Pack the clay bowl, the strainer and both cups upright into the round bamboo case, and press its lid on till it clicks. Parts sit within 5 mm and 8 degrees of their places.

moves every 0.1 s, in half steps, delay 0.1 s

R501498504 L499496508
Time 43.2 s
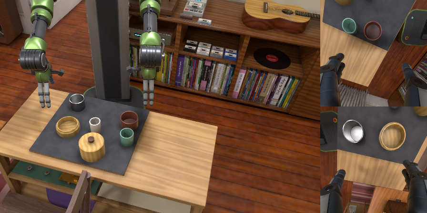C544 R394723490500600500508500400126t500425646i512574647m488574647e389637554 L500709486500600500492500600126t500575645i512426647m488426647e497616547

B503503500
R500496503 B511512500
Le501500502 B521524500
B530535500
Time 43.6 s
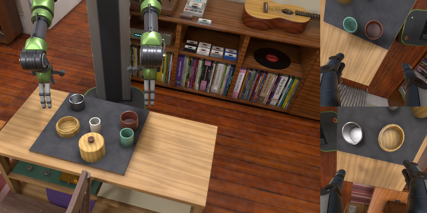C544 R396723489501600500508500400126t500425646i512574647m488574647e391636552 L501708484501600500492500600126t500575645i512426647m488426647e499615545

B535541500
R512500498 B538544500
B537542500
L494492508 B532537500
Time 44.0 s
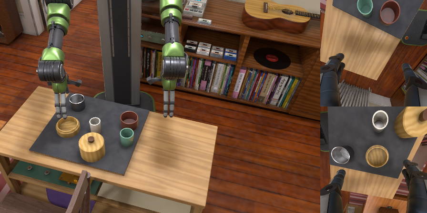C544 R417723474500600500508501400126t500425646i512574647m488574647e408636539 L522709470500600501492499600126t500575645i512426647m488426647e517615533

B523527500
B513516500
hold
hold
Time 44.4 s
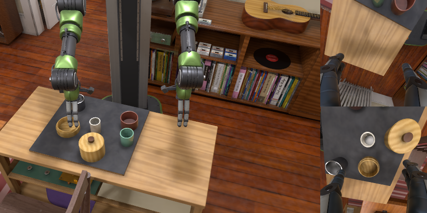C544 R427723466500600500508500400126t500425646i512574647m488574647e421638531 L533710461500600501492499600126t500575645i512426647m488426647e529615523

hold
hold
hold
hold
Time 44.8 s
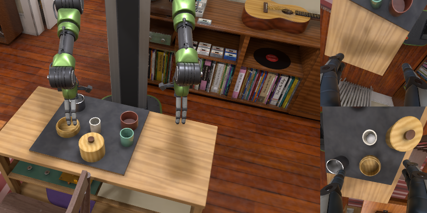C544 R425723467500600500508500400126t500425646i512574647m488574647e421637531 L531708463500600500492500600126t500575645i512426647m488426647e529615523

hold
hold
hold
hold
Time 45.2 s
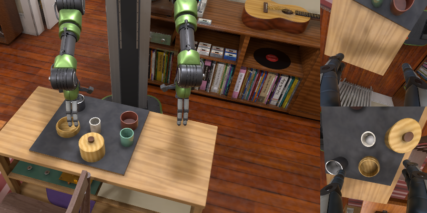C544 R427723466500600500508500400126t500425646i512574647m488574647e421637531 L532709462500600500492500600126t500575645i512426647m488426647e530615523

hold
hold
R507498502498502501500t500503500i500497500m500497500 L506496501497500500500
R514500501496506501500t500512500i500489500m500489500 L512496495492498499500e505524512
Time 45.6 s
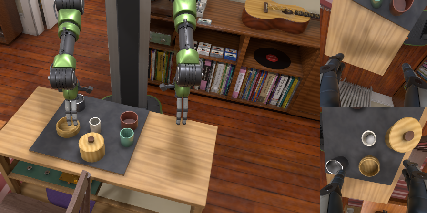C544 R426723467500600500508500400126t500425646i512574647m488574647e421637531 L532709462500600500492500600126t500575645i512426647m488426647e530615523

R527502498491514502500i500488500m500488500 L524496482483496498500e510544528
R539502497488522502500t500507500i500496500m500496500 L534496475476494499500
R551502496487528503500t500509501i500494501m500494501 L546488467467492498500
R561504499485534504500t500502500i500498500m500498500 L554480465462492498500
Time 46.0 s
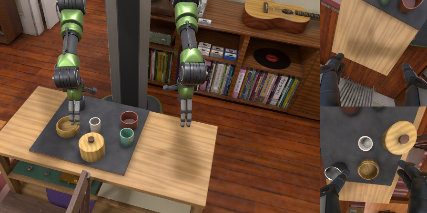C544 R431724466499600496499496400110t500437646i512563647m488563647e422638532 L536709458501600491490509599126t500575645i512426647m488426647e531621527

R567502499484536503500t500509501i500493501m500493501 L560472472459492495500
R568502504486538501500t500521501i500484501m500484501 L560464479458492493500
R569500508489538499500t500502500i500499500m500499500 L558454491458490493500
R568498514490540498500t500492498i500504498m500504498 L557444503458490493500
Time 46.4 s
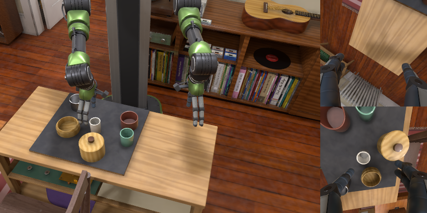C544 R442724465495599488479487403084t500451647i512553648m488553648e426641536 L546704452504595468485532594126t500575645i512426647m488426647e534634538

R569498518493540495500 L554434515457490492500
R569496521496540495500i500505499m500505499 L553426526458490490500
R570496525498540494500 L549418540458490490500
R573494528501542494500 L546410550458490490500
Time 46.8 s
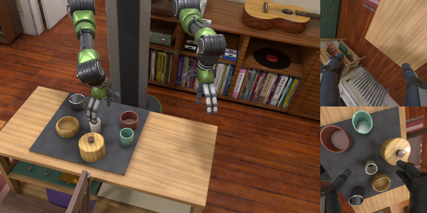C544 R454724467493599486457484411104t500439645i512560647m488560647e429644541 L555693454511584447482554582126t500575645i512426647m488426647e536646552

R572492534502542493500 L541402562460490489500
R573490538505542491500 L537396573460492489500
R571488542508540491500 L532388585460492489500
R571488545510540490500 L527384595461490488500
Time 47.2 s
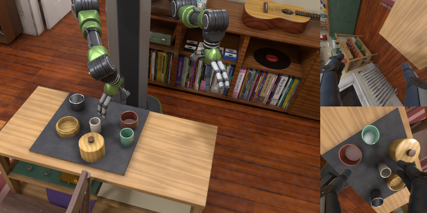C544 R467723473494599489436488424105t500439645i512560647m488560647e432647546 L563676463518568429482573566126t500575645i512426647m488426647e535655568

R567488546511536491500 L519386598463490487500
R560488544511532491500 L512398594467492488500
R545490536509524492500 L507420575474494490500
R530492524508516494500 L504444551484496493500
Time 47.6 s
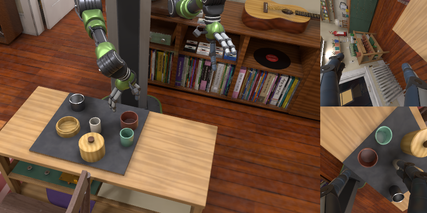C544 R478721480497600496421495439105t500439645i512560647m488560647e434650550 L567658479526551418484586548126t500575645i512426647m488426647e533661584

L500468528
R505498506 L499486511496498498500
hold
hold
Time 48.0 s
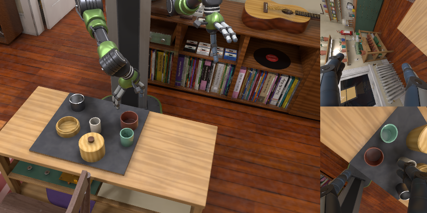C544 R481721482499600499418499443105t500439645i512560647m488560647e434650552 L567652484529546416486589543126t500575645i512426647m488426647e531662589

hold
hold
hold
hold
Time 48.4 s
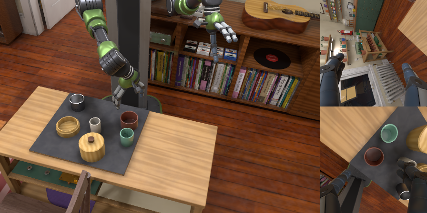C544 R481721482499600499418499443105t500439645i512560647m488560647e434650552 L567652484529545416486589543126t500575645i512426647m488426647e531662589

R497498503 L497498503
L495496504
hold
hold
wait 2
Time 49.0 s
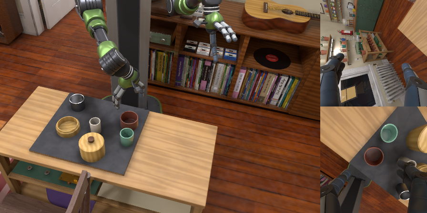C544 R481720482499600499418499443105t500439645i512560647m488560647e434651552 L567652484529545416486589543126t500575645i512426647m488426647e531662589

R500502503 L500504503
R500514503e502516499 L500516503e502516496
R498532501e502534499 L500534503e502534496
R497552503e500550497 L498550501e500550497
R497564503e502552496 L498562501e500556503
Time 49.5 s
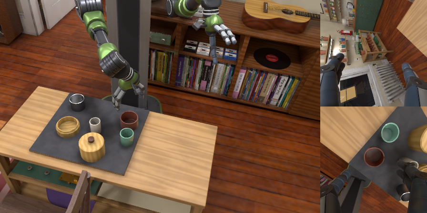C544 R481724483499600499418499443105t500439645i512560647m488560647e434653552 L567656484529545416486589543126t500575645i512426647m488426647e531664590

R498562501e502552496 L498562501e500554503
R498558501e502552496 L497558503e498554501
R498552501e500552497 L498552504e500554497
R500548503e502554499 L498548504e502554493
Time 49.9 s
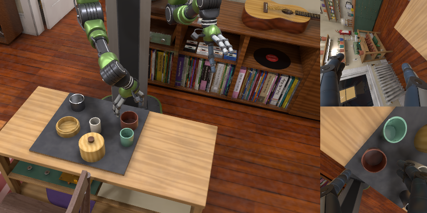C544 R481735482499600499418499443105t500439645i512560647m488560647e434662552 L567666484529545416486589543126t500575645i512426647m488426647e531674590

R500536503e500552500 L498536504e504550489
R500520503 L498520501
L498506501
hold
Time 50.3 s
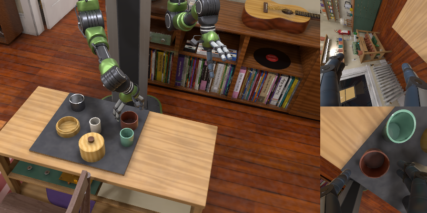C544 R481740483499600499418499443105t500439645i512560647m488560647e434671552 L567672484529545416486589543126t500575645i512426647m488426647e531682589

hold
R497518500t500506500i500496500m500496500
R497534497
R497540497t500506500i500496500m500496500
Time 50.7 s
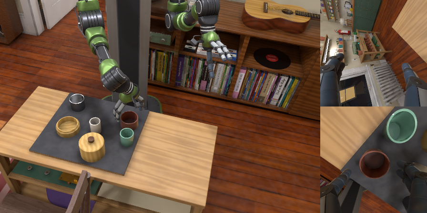C544 R481742482499600499418499443101t500441645i512559647m488559647e434671552 L567672484529545416486589543126t500575645i512426647m488426647e531682589

R499534498t500506500i500495500m500495500
R498520501t500506500i500495500
Rt500506500i500495500m500495500
Rt500506500i500495500m500495500
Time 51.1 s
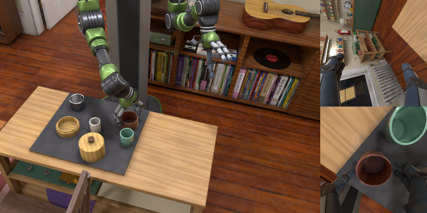C544 R481747482499600499418499443088t500448645i512553647m488554647e435669550 L567672484529545416486589543126t500575645i512426647m488426647e531682589

Rt500506500i500495500m500495500
Rt500506500i500495500m500495500
Rt500506500i500495500m500495500
Rt500500501i500495500m500495500
Rt500499500i500499500m500495500
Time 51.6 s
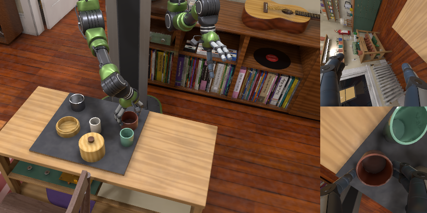C544 R480748482499600499418499443076t500454646i512547647m488546647e435670550 L567672484529545416486589543126t500575645i512426647m488426647e531682589

Rt500504500i500498500m500498500
R498496501t500511499i500495500m500496500
R498484501498502501500t500516499i500491500m500492500
R496466501t500516499i500489500m500490500
R484436500498504501500t500515498i500488499m500488499
R466412497500508500500t500514498i500487499
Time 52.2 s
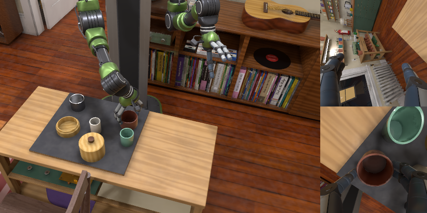C544 R480745482498600499417498444072t500458645i512548647m488546647e435670551 L567672484529545416486589543126t500575645i512426647m488426647e531682589

R440404493500512500500
R413412489500516500500
R390432487500520500500
R375450484500522500500i500486500m500492500
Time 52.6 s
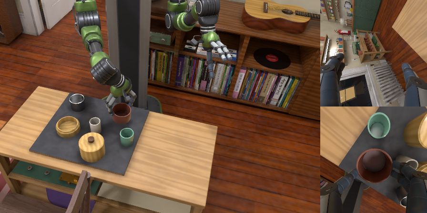C544 R470730480498600499414498450071t500458645i512548647m488544646e430673555 L567672484529545416486589543126t500575645i512426647m488426647e531682589

R365466482500524500500
R361478480500524500500
R360488481501526502500
R358496482501526502500
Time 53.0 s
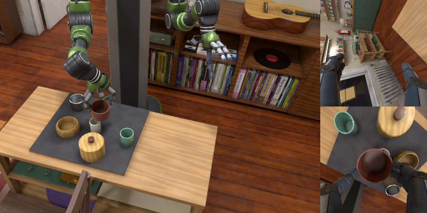C544 R448724477499600499407499462071t500458645i512548647m488544646e422675557 L567672484529545416486589543126t500575645i512426647m488426647e531682589

R360506481501526502500
R363518481500524500500
R378536484498522501500
R399550488498518501500
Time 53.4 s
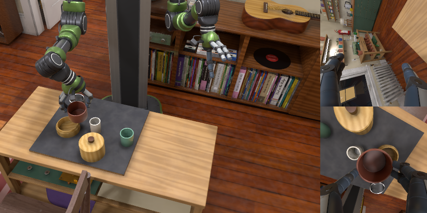C544 R424726474499600500403499476071t500458645i512548647m488544647e414675556 L567672484529545416486589543126t500575645i512426647m488426647e531682589

R435550494498512501500
R466540497498508501500
R487524500
hold
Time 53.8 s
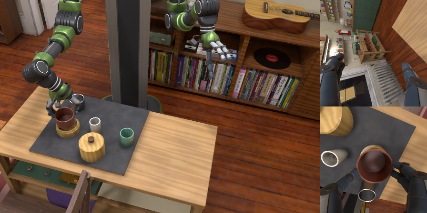C544 R413734472499600500401499483071t500458645i512548647m488544647e410674555 L567672484529545416486589543126t500575645i512426647m488426647e531682589

hold
hold
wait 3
R504496502
hold
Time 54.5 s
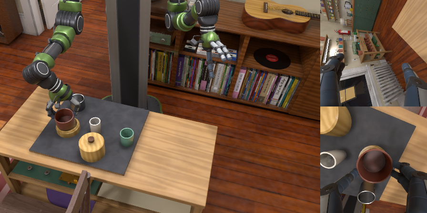C544 R413735472498600499401498484071t500458645i512548647m488544647e409674555 L567672484529545416486589543126t500575645i512426647m488426647e531682589

hold
hold
hold
R501498507496500498500
R500498513490500498500
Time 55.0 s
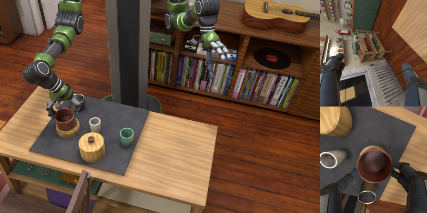C544 R413735472498600499401498484071t500458645i512548647m488544647e410674555 L567672484529545416486589543126t500575645i512426647m488426647e531682589

R500500516487500497500
R498500517486500499500
R500502513490500498500
R499510508
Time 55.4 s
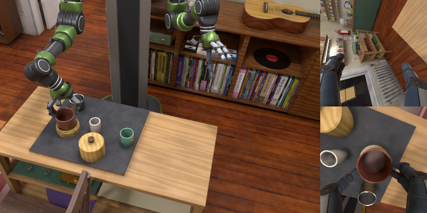C544 R413735474500600493401498484071t500458645i512548647m488544647e410677560 L567672484529545416486589543126t500575645i512426647m488426647e531682589

R500526503
R500542503
R501546502
R500540503
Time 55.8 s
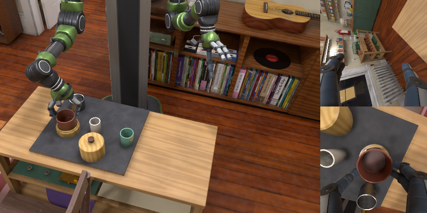C544 R413739474500600491401499484071t500458645i512548647m488544647e410677562 L567672484529545416486589543126t500575645i512426647m488426647e531682589

R500524503
R500510503
hold
hold
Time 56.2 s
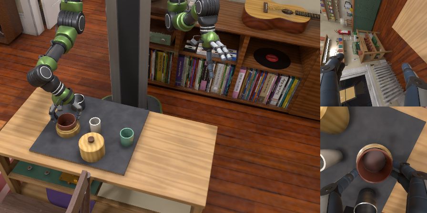C544 R413745474500600491401499484071t500458645i512548647m488544647e410677561 L567672484529545416486589543126t500575645i512426647m488426647e531682589

hold
Rt500506500i500493500m500495500
R500496503t500499500i500500501m500500501
R500488503t500498500i500502500m500502500
R500478510500502500500t500498500i500503500m500503500
R505470537503506500500t500497500i500503500m500504500
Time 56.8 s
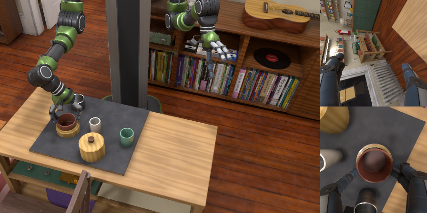C544 R413744475500600491401499484074t500457645i512550647m488546647e410677562 L567672484529545416486589543126t500575645i512426647m488426647e531682589

R509466570506510501500t500489500i500507500m500507500
R513472606508514501500t500489500m500507500
R516480627510518502500i500503499
R516492635511520501500i500499499
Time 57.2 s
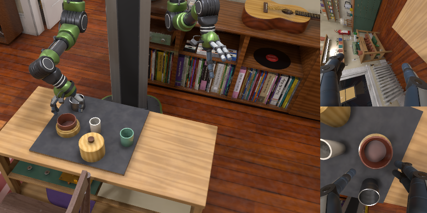C544 R415739484500600493401499489088t500448645i512555647m488552647e411680571 L567672484529545416486589543126t500575645i512426647m488426647e531682589

R515500625511518501500
R510506590508514501500
R506510552
hold
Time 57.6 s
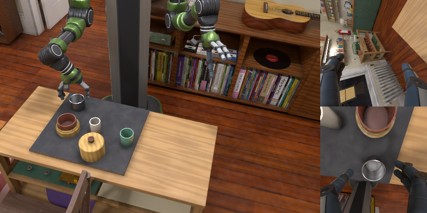C544 R417739504498600499400498499092t500445645i512554646m488554647e415684590 L567672484529545416486589543126t500575645i512426647m488426647e531682589

R501504507
hold
hold
hold
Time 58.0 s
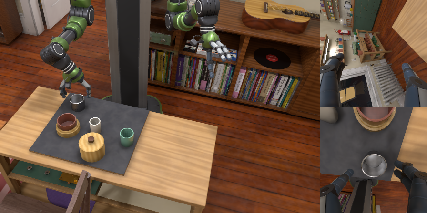C544 R418740507498600500400498500092t500445645i512554646m488554647e415684592 L567672484529545416486589543126t500575645i512426647m488426647e531682589

R500512503t500505500i500495500m500497500
R500524500i500494500m500496500
R500530500t500506500i500494500m500496500
R500526500t500506500i500494500m500496500
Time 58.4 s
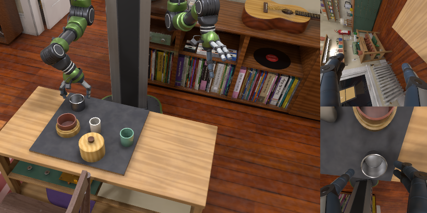C544 R418741507498600500400498500086t500448645i512551646m488552647e415684592 L567672484529545416486589543126t500575645i512426647m488426647e531682589

Rt500506500i500494500m500496500
R500506503t500505500i500494500m500496500
Rt500505500i500495500m500495500
Rt500505500i500495500m500495500
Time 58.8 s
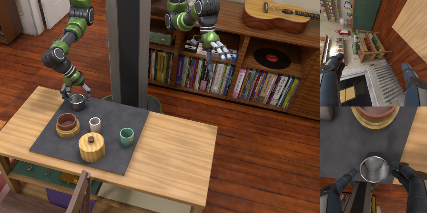C544 R418745507498600500400498500074t500455645i512544646m488548647e415684592 L567672484529545416486589543126t500575645i512426647m488426647e531682589

Rt500505500i500495500m500495500
Rt500505500i500495500m500495500
Rt500505500i500495500m500495500
Rt500500501i500500501m500495500
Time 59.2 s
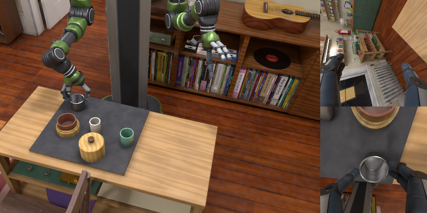C544 R418745507498600500400498500065t500459645i512540646m488542647e415684592 L567672484529545416486589543126t500575645i512426647m488426647e531682589

Rt500499500m500495500
R498496501t500503500i500497500m500499500
R498484501t500509498i500494499m500496499
R499466498t500514498i500491499m500493499
R500432490499502498500i500491499m500492499
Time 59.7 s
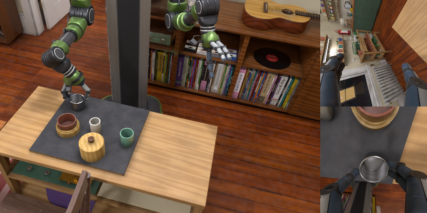C544 R417744507498600500400498500062t500460646i512539647m488540647e415684592 L567672484529545416486589543126t500575645i512426647m488426647e531682589

R498404476i500490499m500491499
R493396451500504500500
R490408425500506500500
R488438398500508500500
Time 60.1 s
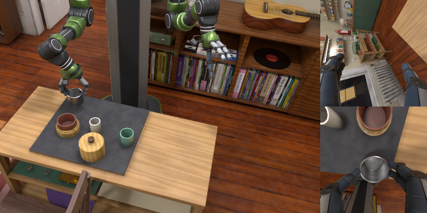C544 R417731503499600500400499502061t500462645i512539647m488540647e414684589 L567672484529545416486589543126t500575645i512426647m488426647e531682589

R486468379502508499500
R485492369500508500500
R485506375500508500500
R490510410
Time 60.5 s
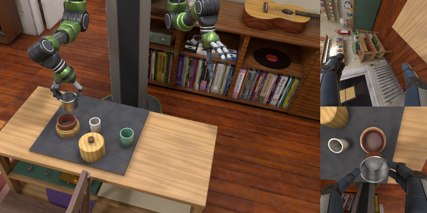C544 R415724484499600501400499506061t500462645i512539647m488540647e411680570 L567672484529545416486589543126t500575645i512426647m488426647e531682589

R494510448498504501500
hold
hold
R500500503
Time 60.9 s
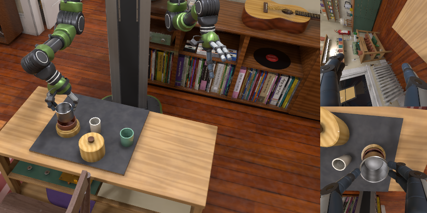C544 R413726472498600501400498509061t500462645i512539647m488540647e410676559 L567672484529545416486589543126t500575645i512426647m488426647e531682589

hold
hold
hold
R501508502
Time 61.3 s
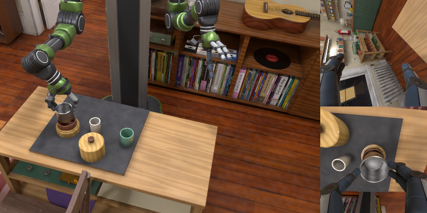C544 R413726472498600500400498509061t500462645i512539647m488540647e410676559 L567672484529545416486589543126t500575645i512426647m488426647e531682589

R503518503
R501536504498500501500
R501550504
R500558503
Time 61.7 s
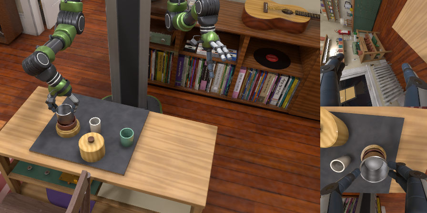C544 R414729472498600500400498509061t500462645i512539647m488540647e410676559 L567672484529545416486589543126t500575645i512426647m488426647e531682589

R500560503
R498550501
R498536501
hold
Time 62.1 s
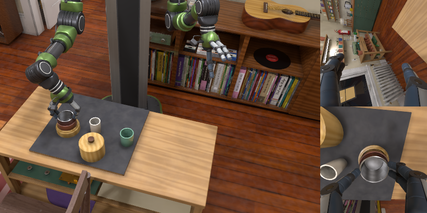C544 R414739472498600500400498509061t500462645i512539647m488540647e410676559 L567672484529545416486589543126t500575645i512426647m488426647e531682589

R500506503
hold
hold
hold
R501498502t500508499i500492499m500493499
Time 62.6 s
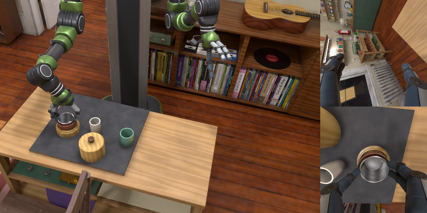C544 R413741472498600500400498509061t500462645i512539647m488540647e410676559 L567672484529545416486589543126t500575645i512426647m488426647e531682589

R501496502t500503500i500497500m500498500
R501488502t500499500i500501500m500501500
R506478501499502498500t500498500i500502500m500502500
R527468495499510498500t500497500i500503500m500503500
R552464491500516500500t500496500i500504500m500504500
R583468484500524500500t500490500i500508500m500508500
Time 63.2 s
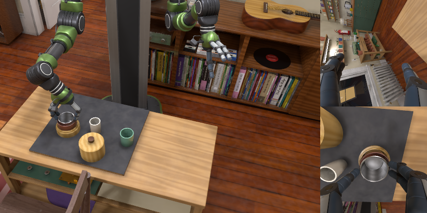C544 R415739472498600499401498511065t500460645i512541647m488542647e410676560 L567672484529545416486589543126t500575645i512426647m488426647e531682589

R601474478500530500500m500506500
R615482475500534500500t500494500
R620488473499536498500
R622494475499538498500
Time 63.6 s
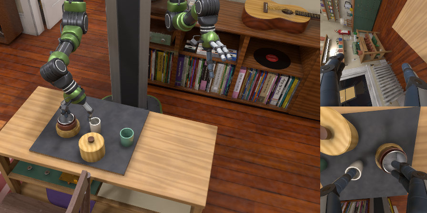C544 R430734468498600500404498526081t500451645i512548647m488548647e415676559 L567672484529545416486589543126t500575645i512426647m488426647e531682589

R622496475499538498500
R622498475499536498500
R623500473499536498500
R622504475499536498500
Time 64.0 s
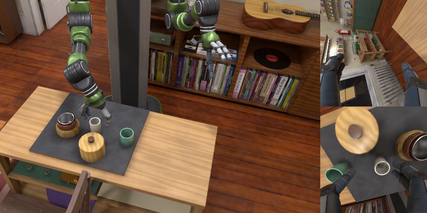C544 R451734463498600501412498547081t500450645i512549647m488548647e422675557 L567672484529545416486589543126t500575645i512426647m488426647e531682589

R619508474499536498500
R613514477499534498500
R600520480499530498500
R569520487499520498500
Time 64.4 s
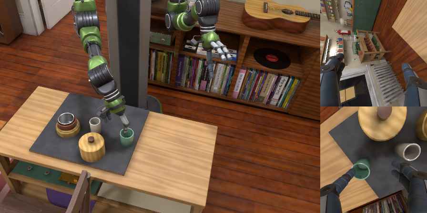C544 R471735459498600502423498564081t500450645i512549647m488548647e431671551 L567672484529545416486589543126t500575645i512426647m488426647e531682589

R536516493499512498500
R513510500
hold
hold
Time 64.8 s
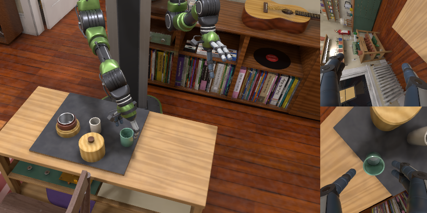C544 R480738456499600502430498571081t500450645i512549647m488548647e436668548 L567672484529545416486589543126t500575645i512426647m488426647e531682589

hold
R498498501
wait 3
R496498501
hold
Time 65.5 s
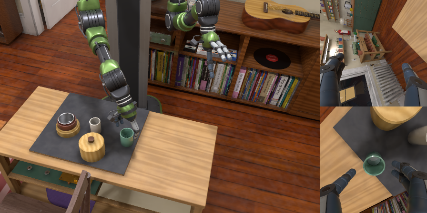C544 R480739456499600501430498571081t500450645i512549647m488548647e436668548 L567672484529545416486589543126t500575645i512426647m488426647e531682589

hold
hold
R500510503t500505500i500496500m500496500
R500522503498500501500m500495500
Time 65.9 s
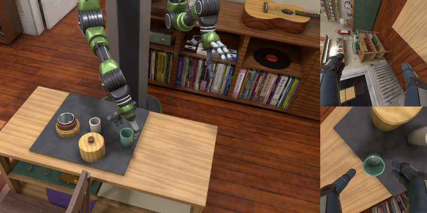C544 R480739456499600501430498571081t500450645i512549647m488548647e436668548 L567672484529545416486589543126t500575645i512426647m488426647e531682589

R500528503t500505500i500495500
R498526501t500505500i500495500m500495500
Rt500505500i500495500m500495500
Rt500505500i500495500m500495500
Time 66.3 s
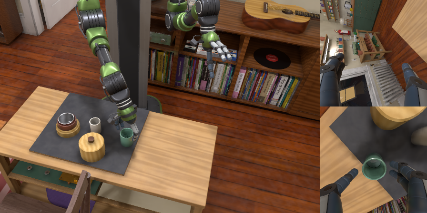C544 R480743456499600501430498571070t500456645i512543647m488543647e436667547 L567672484529545416486589543126t500575645i512426647m488426647e531682589

Rt500505500i500495500m500495500
Rt500505500i500495500m500495500
Rt500505500i500495500m500495500
Rt500505500i500495500m500495500
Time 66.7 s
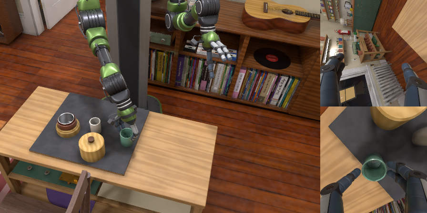C544 R480744456499600501430498571058t500462645i512538647m488537647e436667547 L567672484529545416486589543126t500575645i512426647m488426647e531682589

Rt500505500i500495500m500495500
Rt500505500i500495500m500499500
Rt500501500i500499500m500499500
Rt500505499i500496499m500496499
R498486504t500509498i500493499m500492499
R495468504t500512497i500491498m500490498
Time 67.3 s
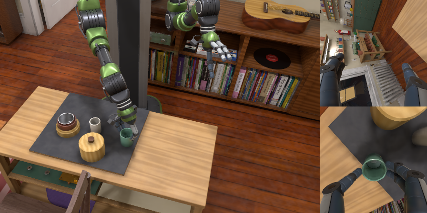C544 R480744456499600501430498571052t500466645i512534647m488535647e436667547 L567672484529545416486589543126t500575645i512426647m488426647e531682589

R484438506t500511498
R468414508t500511498i500490498m500490498
R445404515
R421412521
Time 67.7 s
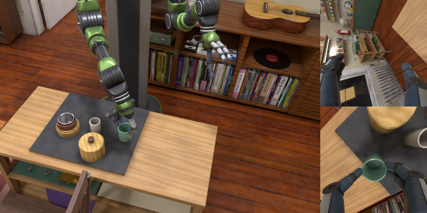C544 R477733457499600500430499571050t500467645i512534647m488534646e434669549 L567672484529545416486589543126t500575645i512426647m488426647e531682589

R398428524
R385444527
R374462529
R368474531
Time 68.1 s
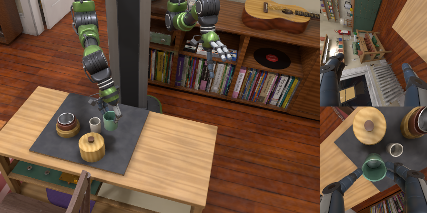C544 R461722461499600500430499571050t500467645i512534647m488534646e427674556 L567672484529545416486589543126t500575645i512426647m488426647e531682589

R365484531
R363488532
R363494532
R365498534
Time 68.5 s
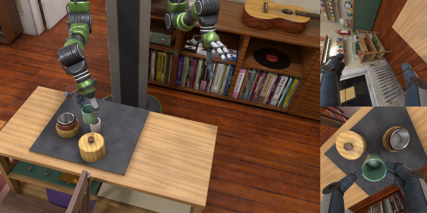C544 R438719466499600500430499571050t500467645i512534647m488534646e420678563 L567672484529545416486589543126t500575645i512426647m488426647e531682589

R372506530
R384514529
R418518521
R453516513
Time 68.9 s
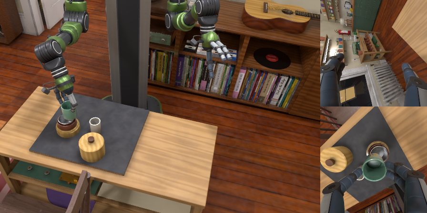C544 R417721471499600500430499571050t500467645i512534647m488534646e414680568 L567672484529545416486589543126t500575645i512426647m488426647e531682589

R482510507
R495504504
hold
hold
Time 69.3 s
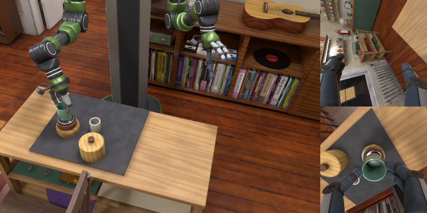C544 R413722472499600501430499571050t500467645i512534647m488534646e412680569 L567672484529545416486589543126t500575645i512426647m488426647e531682589

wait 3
R501498502
hold
hold
R501506502
R500518500
R500536500
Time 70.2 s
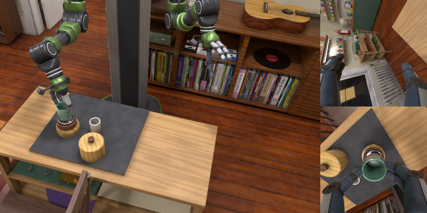C544 R413723472499600501430498571050t500467645i512534647m488534646e412680569 L567672484529545416486589543126t500575645i512426647m488426647e531682589

R500552500
R500564503
R500566503
R501554504
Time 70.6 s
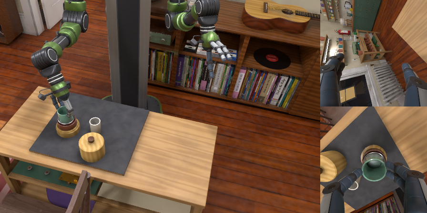C544 R413731471499600501430498571050t500467645i512534647m488534646e412680569 L567672484529545416486589543126t500575645i512426647m488426647e531682589

R500538503
R500520503
hold
hold
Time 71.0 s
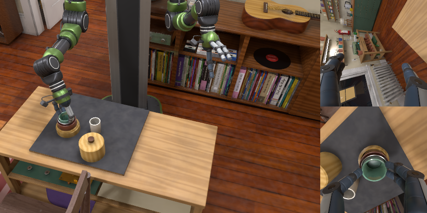C544 R413739472499600501430498571050t500467645i512534647m488534646e412680570 L567672484529545416486589543126t500575645i512426647m488426647e531682589

hold
Rt500508499i500493499m500493499
R501496502t500503500i500498500m500498500
R501488502t500499500i500501500m500501500
R504480502t500498500i500502500m500502500
R524470501t500497500i500503500m500503500
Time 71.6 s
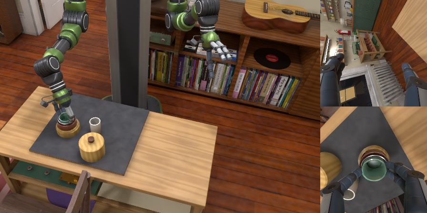C544 R413738472499600501430498571052t500466645i512534647m488535647e412680570 L567672484529545416486589543126t500575645i512426647m488426647e531682589

R550466500t500496500i500504500m500504500
R578468500t500492500i500508500m500507500
R597474498
R607484497t500495500
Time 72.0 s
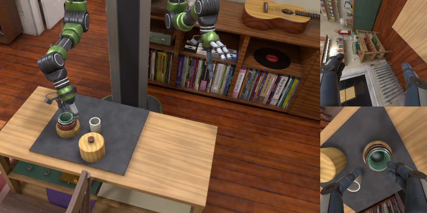C544 R420733471499600501430499571061t500461645i512539647m488539647e414680570 L567672484529545416486589543126t500575645i512426647m488426647e531682589

R608494499t500497500
R595510499
R578524500
R551530499500500497500
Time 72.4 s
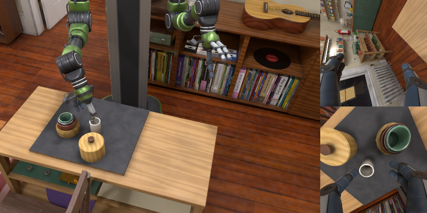C544 R438732471498600501430498571070t500456645i512543647m488543647e418680569 L567672484529545416486589543126t500575645i512426647m488426647e531682589

R527528501
hold
R501508502
hold
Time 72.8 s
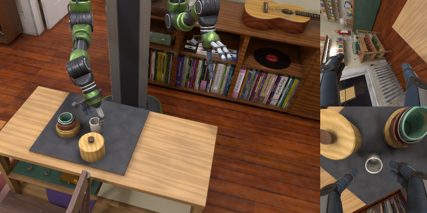C544 R444737470499600501430498571071t500455645i512543647m488543647e420680568 L567672484529545416486589543126t500575645i512426647m488426647e531682589

hold
hold
R498512501t500504500i500496500m500496500
R498524501t500505500i500495500m500495500
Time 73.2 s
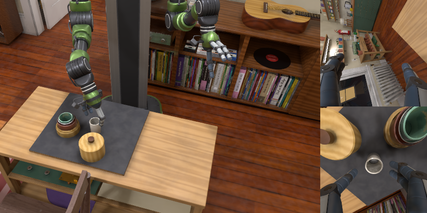C544 R444737470499600501430499571071t500455645i512543647m488543647e420680568 L567672484529545416486589543126t500575645i512426647m488426647e531682589

R498528501t500505500m500495500
R498524501t500505500i500495500m500495500
R498514501t500505500i500495500m500495500
Rt500505500i500495500m500495500
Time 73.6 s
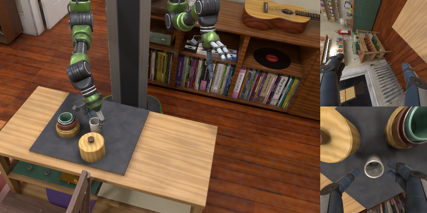C544 R444742470499600501430499571059t500461645i512538647m488537647e420679568 L567672484529545416486589543126t500575645i512426647m488426647e531682589

R501502502498500501500t500505500i500495500m500495500
Rt500505500i500495500m500495500
Rt500505500i500495500m500495500
Rt500505500i500495500m500495500
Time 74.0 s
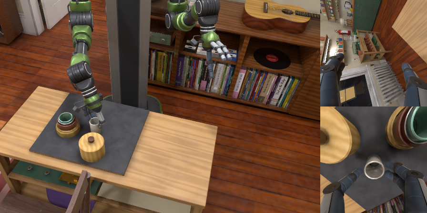C544 R444743470499600501430499571048t500467645i512532647m488532647e420679568 L567672484529545416486589543126t500575645i512426647m488426647e531682589

R498498501t500505500i500495500m500495500
Rt500505500i500495500m500495500
Rt500503499i500498499m500498499
R498496501t500507498i500495499m500495499
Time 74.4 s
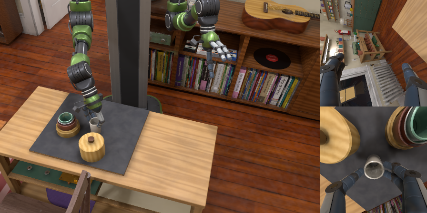C544 R444743470499600501430499571042t500470646i512529647m488529647e420679568 L567672484529545416486589543126t500575645i512426647m488426647e531682589

R498484501t500511497i500492498m500492498
R497464503i500491498
R490430503t500511497i500490498m500491498
R480400504
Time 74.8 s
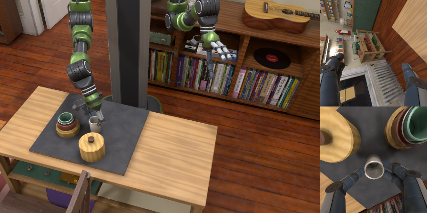C544 R444739470499600501430499571040t500472645i512529647m488529647e420680568 L567672484529545416486589543126t500575645i512426647m488426647e531682589

R456388503
R434394505m500490498
R406416505
R386440506
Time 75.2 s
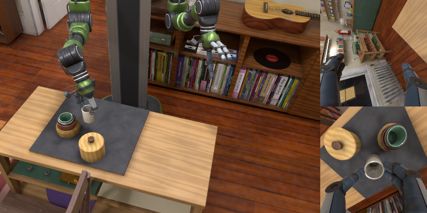C544 R437722471499600500430499571040t500472645i512529647m488528647e418680569 L567672484529545416486589543126t500575645i512426647m488426647e531682589

R379470507
R386492506
R419508505
R454514504
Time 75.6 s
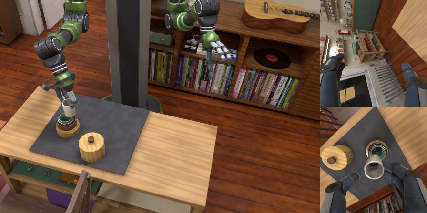C544 R417717471499600500430499571040t500472645i512529647m488528647e414680568 L567672484529545416486589543126t500575645i512426647m488426647e531682589

R481512502
hold
hold
R500498503
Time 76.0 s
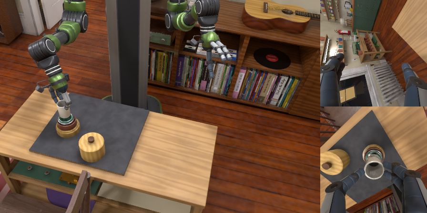C544 R413719472499600501430499571040t500472645i512529647m488528647e412680568 L567672484529545416486589543126t500575645i512426647m488426647e531682589

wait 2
R500506503
R501518502501500502500
R501540502
R501556502
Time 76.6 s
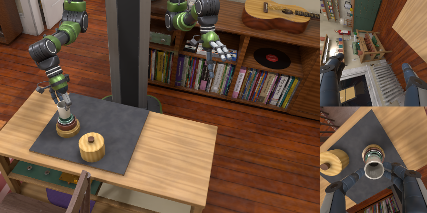C544 R413721472498600501430498571040t500472645i512529647m488528647e412680568 L567672484529545416486589543126t500575645i512426647m488426647e531682589

R500568503
R500570503
R500558503
R500542503
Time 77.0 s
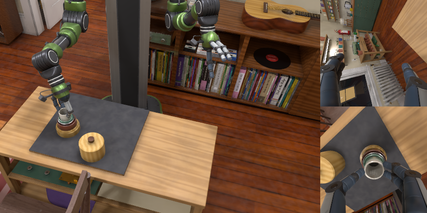C544 R413732472498600502430497571040t500472645i512529647m488528647e412680569 L567672484529545416486589543126t500575645i512426647m488426647e531682589

R500522503
hold
hold
hold
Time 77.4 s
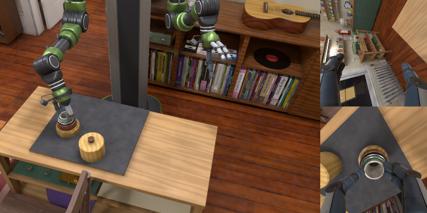C544 R413737472498600501430498571040t500472645i512529647m488528647e412680570 L567672484529545416486589543126t500575645i512426647m488426647e531682589

Rt500507498i500493498m500493498
R501496502t500502500i500497500m500498500
R501488502t500499500i500501500m500501500
R507478496t500498500i500503500m500502500
R526468476500502500500t500497500i500504500m500504500
R551464452500504500500t500496500i500504500m500504500
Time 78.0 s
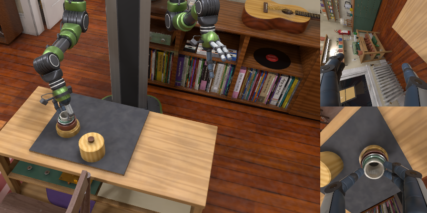C544 R414735471498600501430498571044t500470645i512531647m488530647e413680570 L567672484529545416486589543126t500575645i512426647m488426647e531682589

R578466428499506498500t500495500i500504500m500505500
R593472415499506498500m500503500
R603478405499508498500
R603486405499508498500
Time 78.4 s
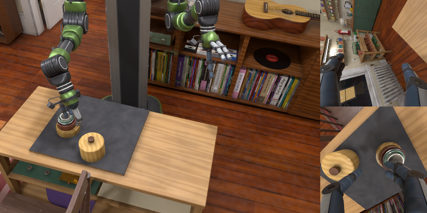C544 R427730459499600501432498574052t500465645i512535647m488534647e415677560 L567672484529545416486589543126t500575645i512426647m488426647e531682589

R599496410499508498500
R588508422499506498500
R562514446
R534516472
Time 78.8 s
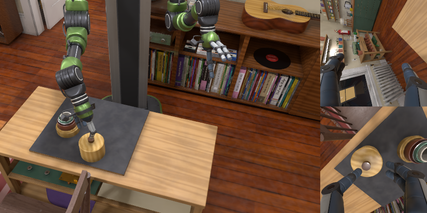C544 R443730444499600502435498576053t500465645i512535647m488534647e421668544 L567672484529545416486589543126t500575645i512426647m488426647e531682589

R511510491497502500500
R502504499
R498500501
hold
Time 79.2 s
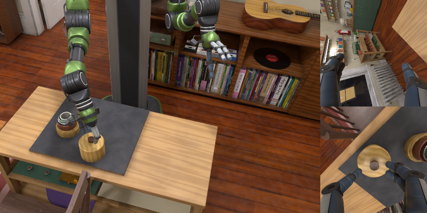C544 R446731441499600501436499577053t500465645i512535647m488534647e423665540 L567672484529545416486589543126t500575645i512426647m488426647e531682589

hold
hold
R498516501t500505500i500495500m500495500
R498530501
R498538501i500495500m500495500
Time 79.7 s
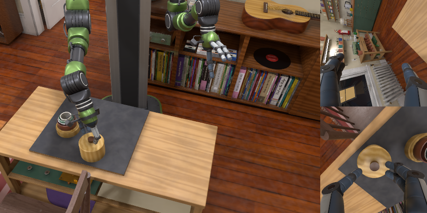C544 R446733441499600501436499577050t500466645i512533647m488533647e423665540 L567672484529545416486589543126t500575645i512426647m488426647e531682589

R498532501t500504500i500494500m500495500
R500520503t500504500i500494500m500495500
R500508503t500504501i500494500m500495500
Rt500504500i500494500m500495500
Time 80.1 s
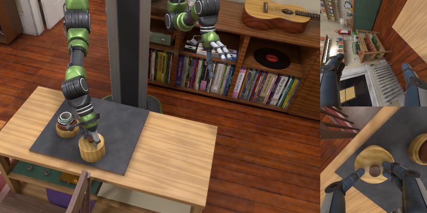C544 R446738441499600501436499577038t500472645i512527647m488527647e424663538 L567672484529545416486589543126t500575645i512426647m488426647e531682589

Rt500505500i500494500m500495500
Rt500506500i500494500m500495500
Rt500505500i500494500m500495500
Rt500505500i500494500m500495500
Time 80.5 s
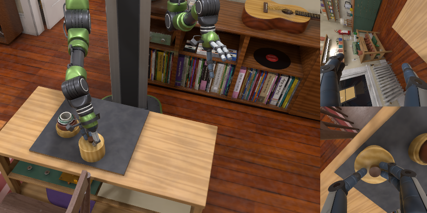C544 R446738441499600501436499577026t500477646i512520647m488521647e424664538 L567672484529545416486589543126t500575645i512426647m488426647e531682589

Rt500505500i500494500m500495500
Rt500505500i500500499m500494500
Rt500501499i500498499m500499499
Rt500507497i500493497m500494497
R500496503t500513495i500487496m500490496
R500484503t500514495m500489496
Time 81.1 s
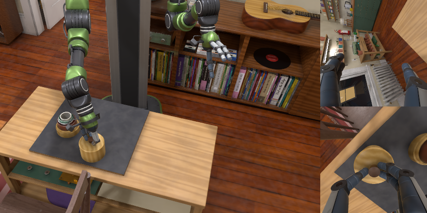C544 R446738441499600501436499577019t500481645i512517647m488517647e424664538 L567672484529545416486589543126t500575645i512426647m488426647e531682589

R497464505t500513495m500490497
R487434513
R474408524
R455396543t500514494i500488495m500489496
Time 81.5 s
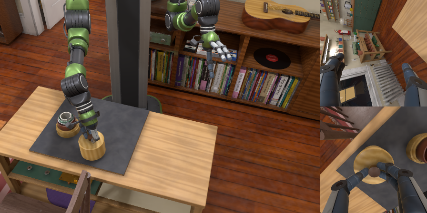C544 R445734442499600501436499577017t500482645i512515647m488516646e423665540 L567672484529545416486589543126t500575645i512426647m488426647e531682589

R438398559t500516493i500486494m500487495
R422410575t500517493i500485494m500486495
R411422584
R403438590
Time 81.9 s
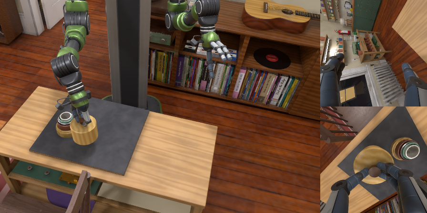C544 R436717450499600500436500577016t500483644i512515646m488516646e419671550 L567672484529545416486589543126t500575645i512426647m488426647e531682589

R400452593
R408478586
R422502575
R447520552
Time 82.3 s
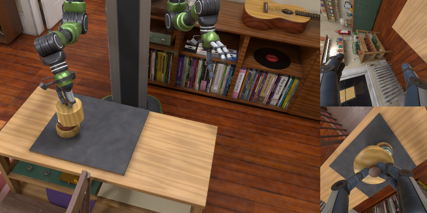C544 R420709465499600500436500577016t500483644i512515646m488516646e414677561 L567672484529545416486589543126t500575645i512426647m488426647e531682589

R470526530
hold
R497510505
hold
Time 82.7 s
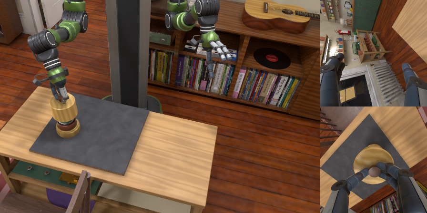C544 R414712471499600501436499577016t500483644i512515646m488516646e412679567 L567672484529545416486589543126t500575645i512426647m488426647e531682589

hold
hold
R500514503503500503500
R500532503504500505500
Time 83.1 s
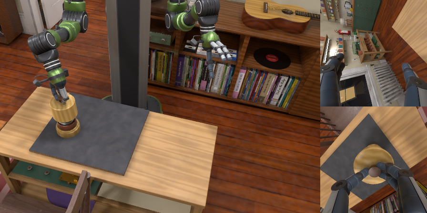C544 R413713471499600501436499577016t500483644i512515646m488516646e412679567 L567672484529545416486589543126t500575645i512426647m488426647e531682589

R500554503504500505500
R501566504
R501566504
R500560503
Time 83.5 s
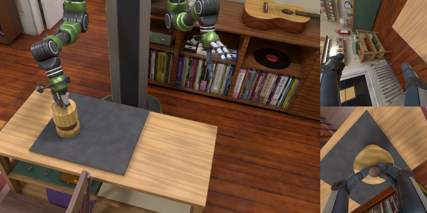C544 R413722472497600503436495577016t500483644i512515646m488516646e413680568 L567672484529545416486589543126t500575645i512426647m488426647e531682589

R500544503
R500530503
R500522503
R500520503
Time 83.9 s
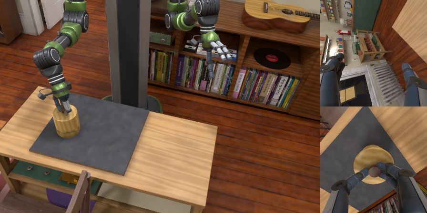C544 R413730472497600503436496577016t500483644i512515646m488516646e413680569 L567672484529545416486589543126t500575645i512426647m488426647e531682589

R501520502
R501520502
R500520503
R498524504
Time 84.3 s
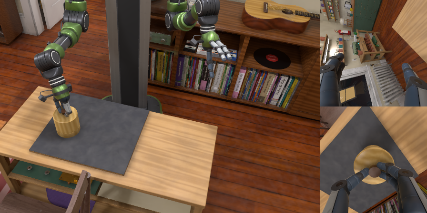C544 R414732471497600502436496577016t500483644i512515646m488516646e413680570 L567672484529545416486589543126t500575645i512426647m488426647e531682589

R498524504
R498522504
R498512504
R498502504
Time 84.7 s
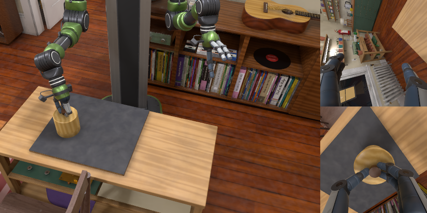C544 R414732471497600502436497577015t500484644i512516646m488517646e413680569 L567672484529545416485589543126t500575645i512426647m488426647e531682589

R498500504
hold
hold
hold
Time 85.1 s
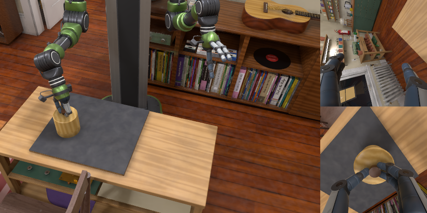C544 R413732471497600503436496577016t500484644i512516646m488517646e413680569 L567672484529545416486589543126t500575645i512426647m488426647e531682589

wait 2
R500500503t500508497i500492498m500493498
R500494503t500499500i500499500m500499500
R500480503t500498500i500501500m500501500
R499460506t500498500i500503500m500503500
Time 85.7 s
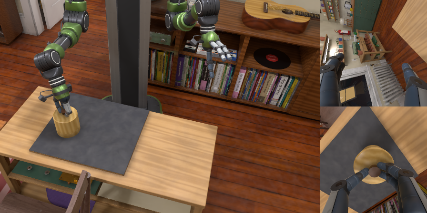C544 R413732472497600503436496577018t500481644i512516647m488517647e413680569 L567672484529545416486589543126t500575645i512426647m488426647e531682589

R499436514t500497500i500504500m500504500
R500420528t500492500i500510500m500509500
R501418551t500483501i500517500m500516500
R500428570t500477501i500523500m500522500
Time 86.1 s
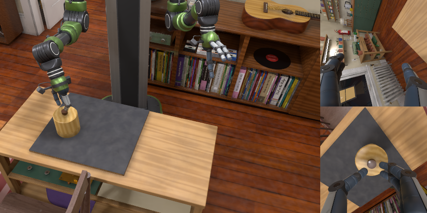C544 R413721474497600503436496577030t500476645i512523647m488523647e413680570 L567672484529545416486589543126t500575645i512426647m488426647e531682589

R502448571t500473501i500526500m500526500
R501470561t500475500i500525500m500526500
R501486538i500517499
hold
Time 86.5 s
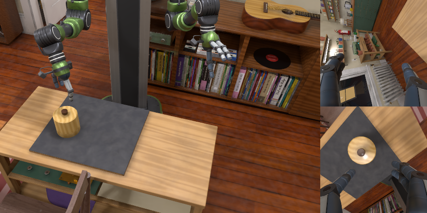C544 R414713485497600502436496577089t500446646i512552647m488552647e414682578 L567672484529545416486589543126t500575645i512426647m488426647e531682589

hold
hold
Ri500501500
hold
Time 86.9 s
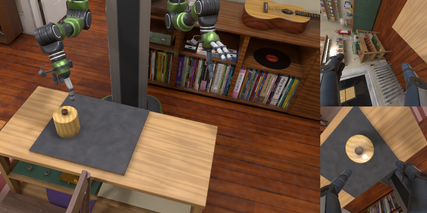C544 R414713486497600503436496577100t500441646i512557646m488558647e414683580 L567672484529545416486589543126t500575645i512426647m488426647e531682589

hold
hold
hold
hold
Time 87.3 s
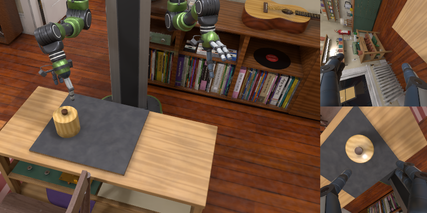C544 R414713486497600503436496577100t500441646i512558646m488558647e414683580 L567672484529545416486589543126t500575645i512426647m488426647e531682589

hold
hold
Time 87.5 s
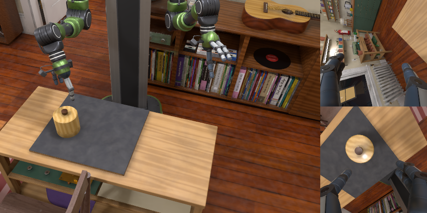C544 R414713486497600503436496577100t500441646i512558646m488558647e414683580 L567672484529545416486589543126t500575645i512426647m488426647e531682589

R500498503
done
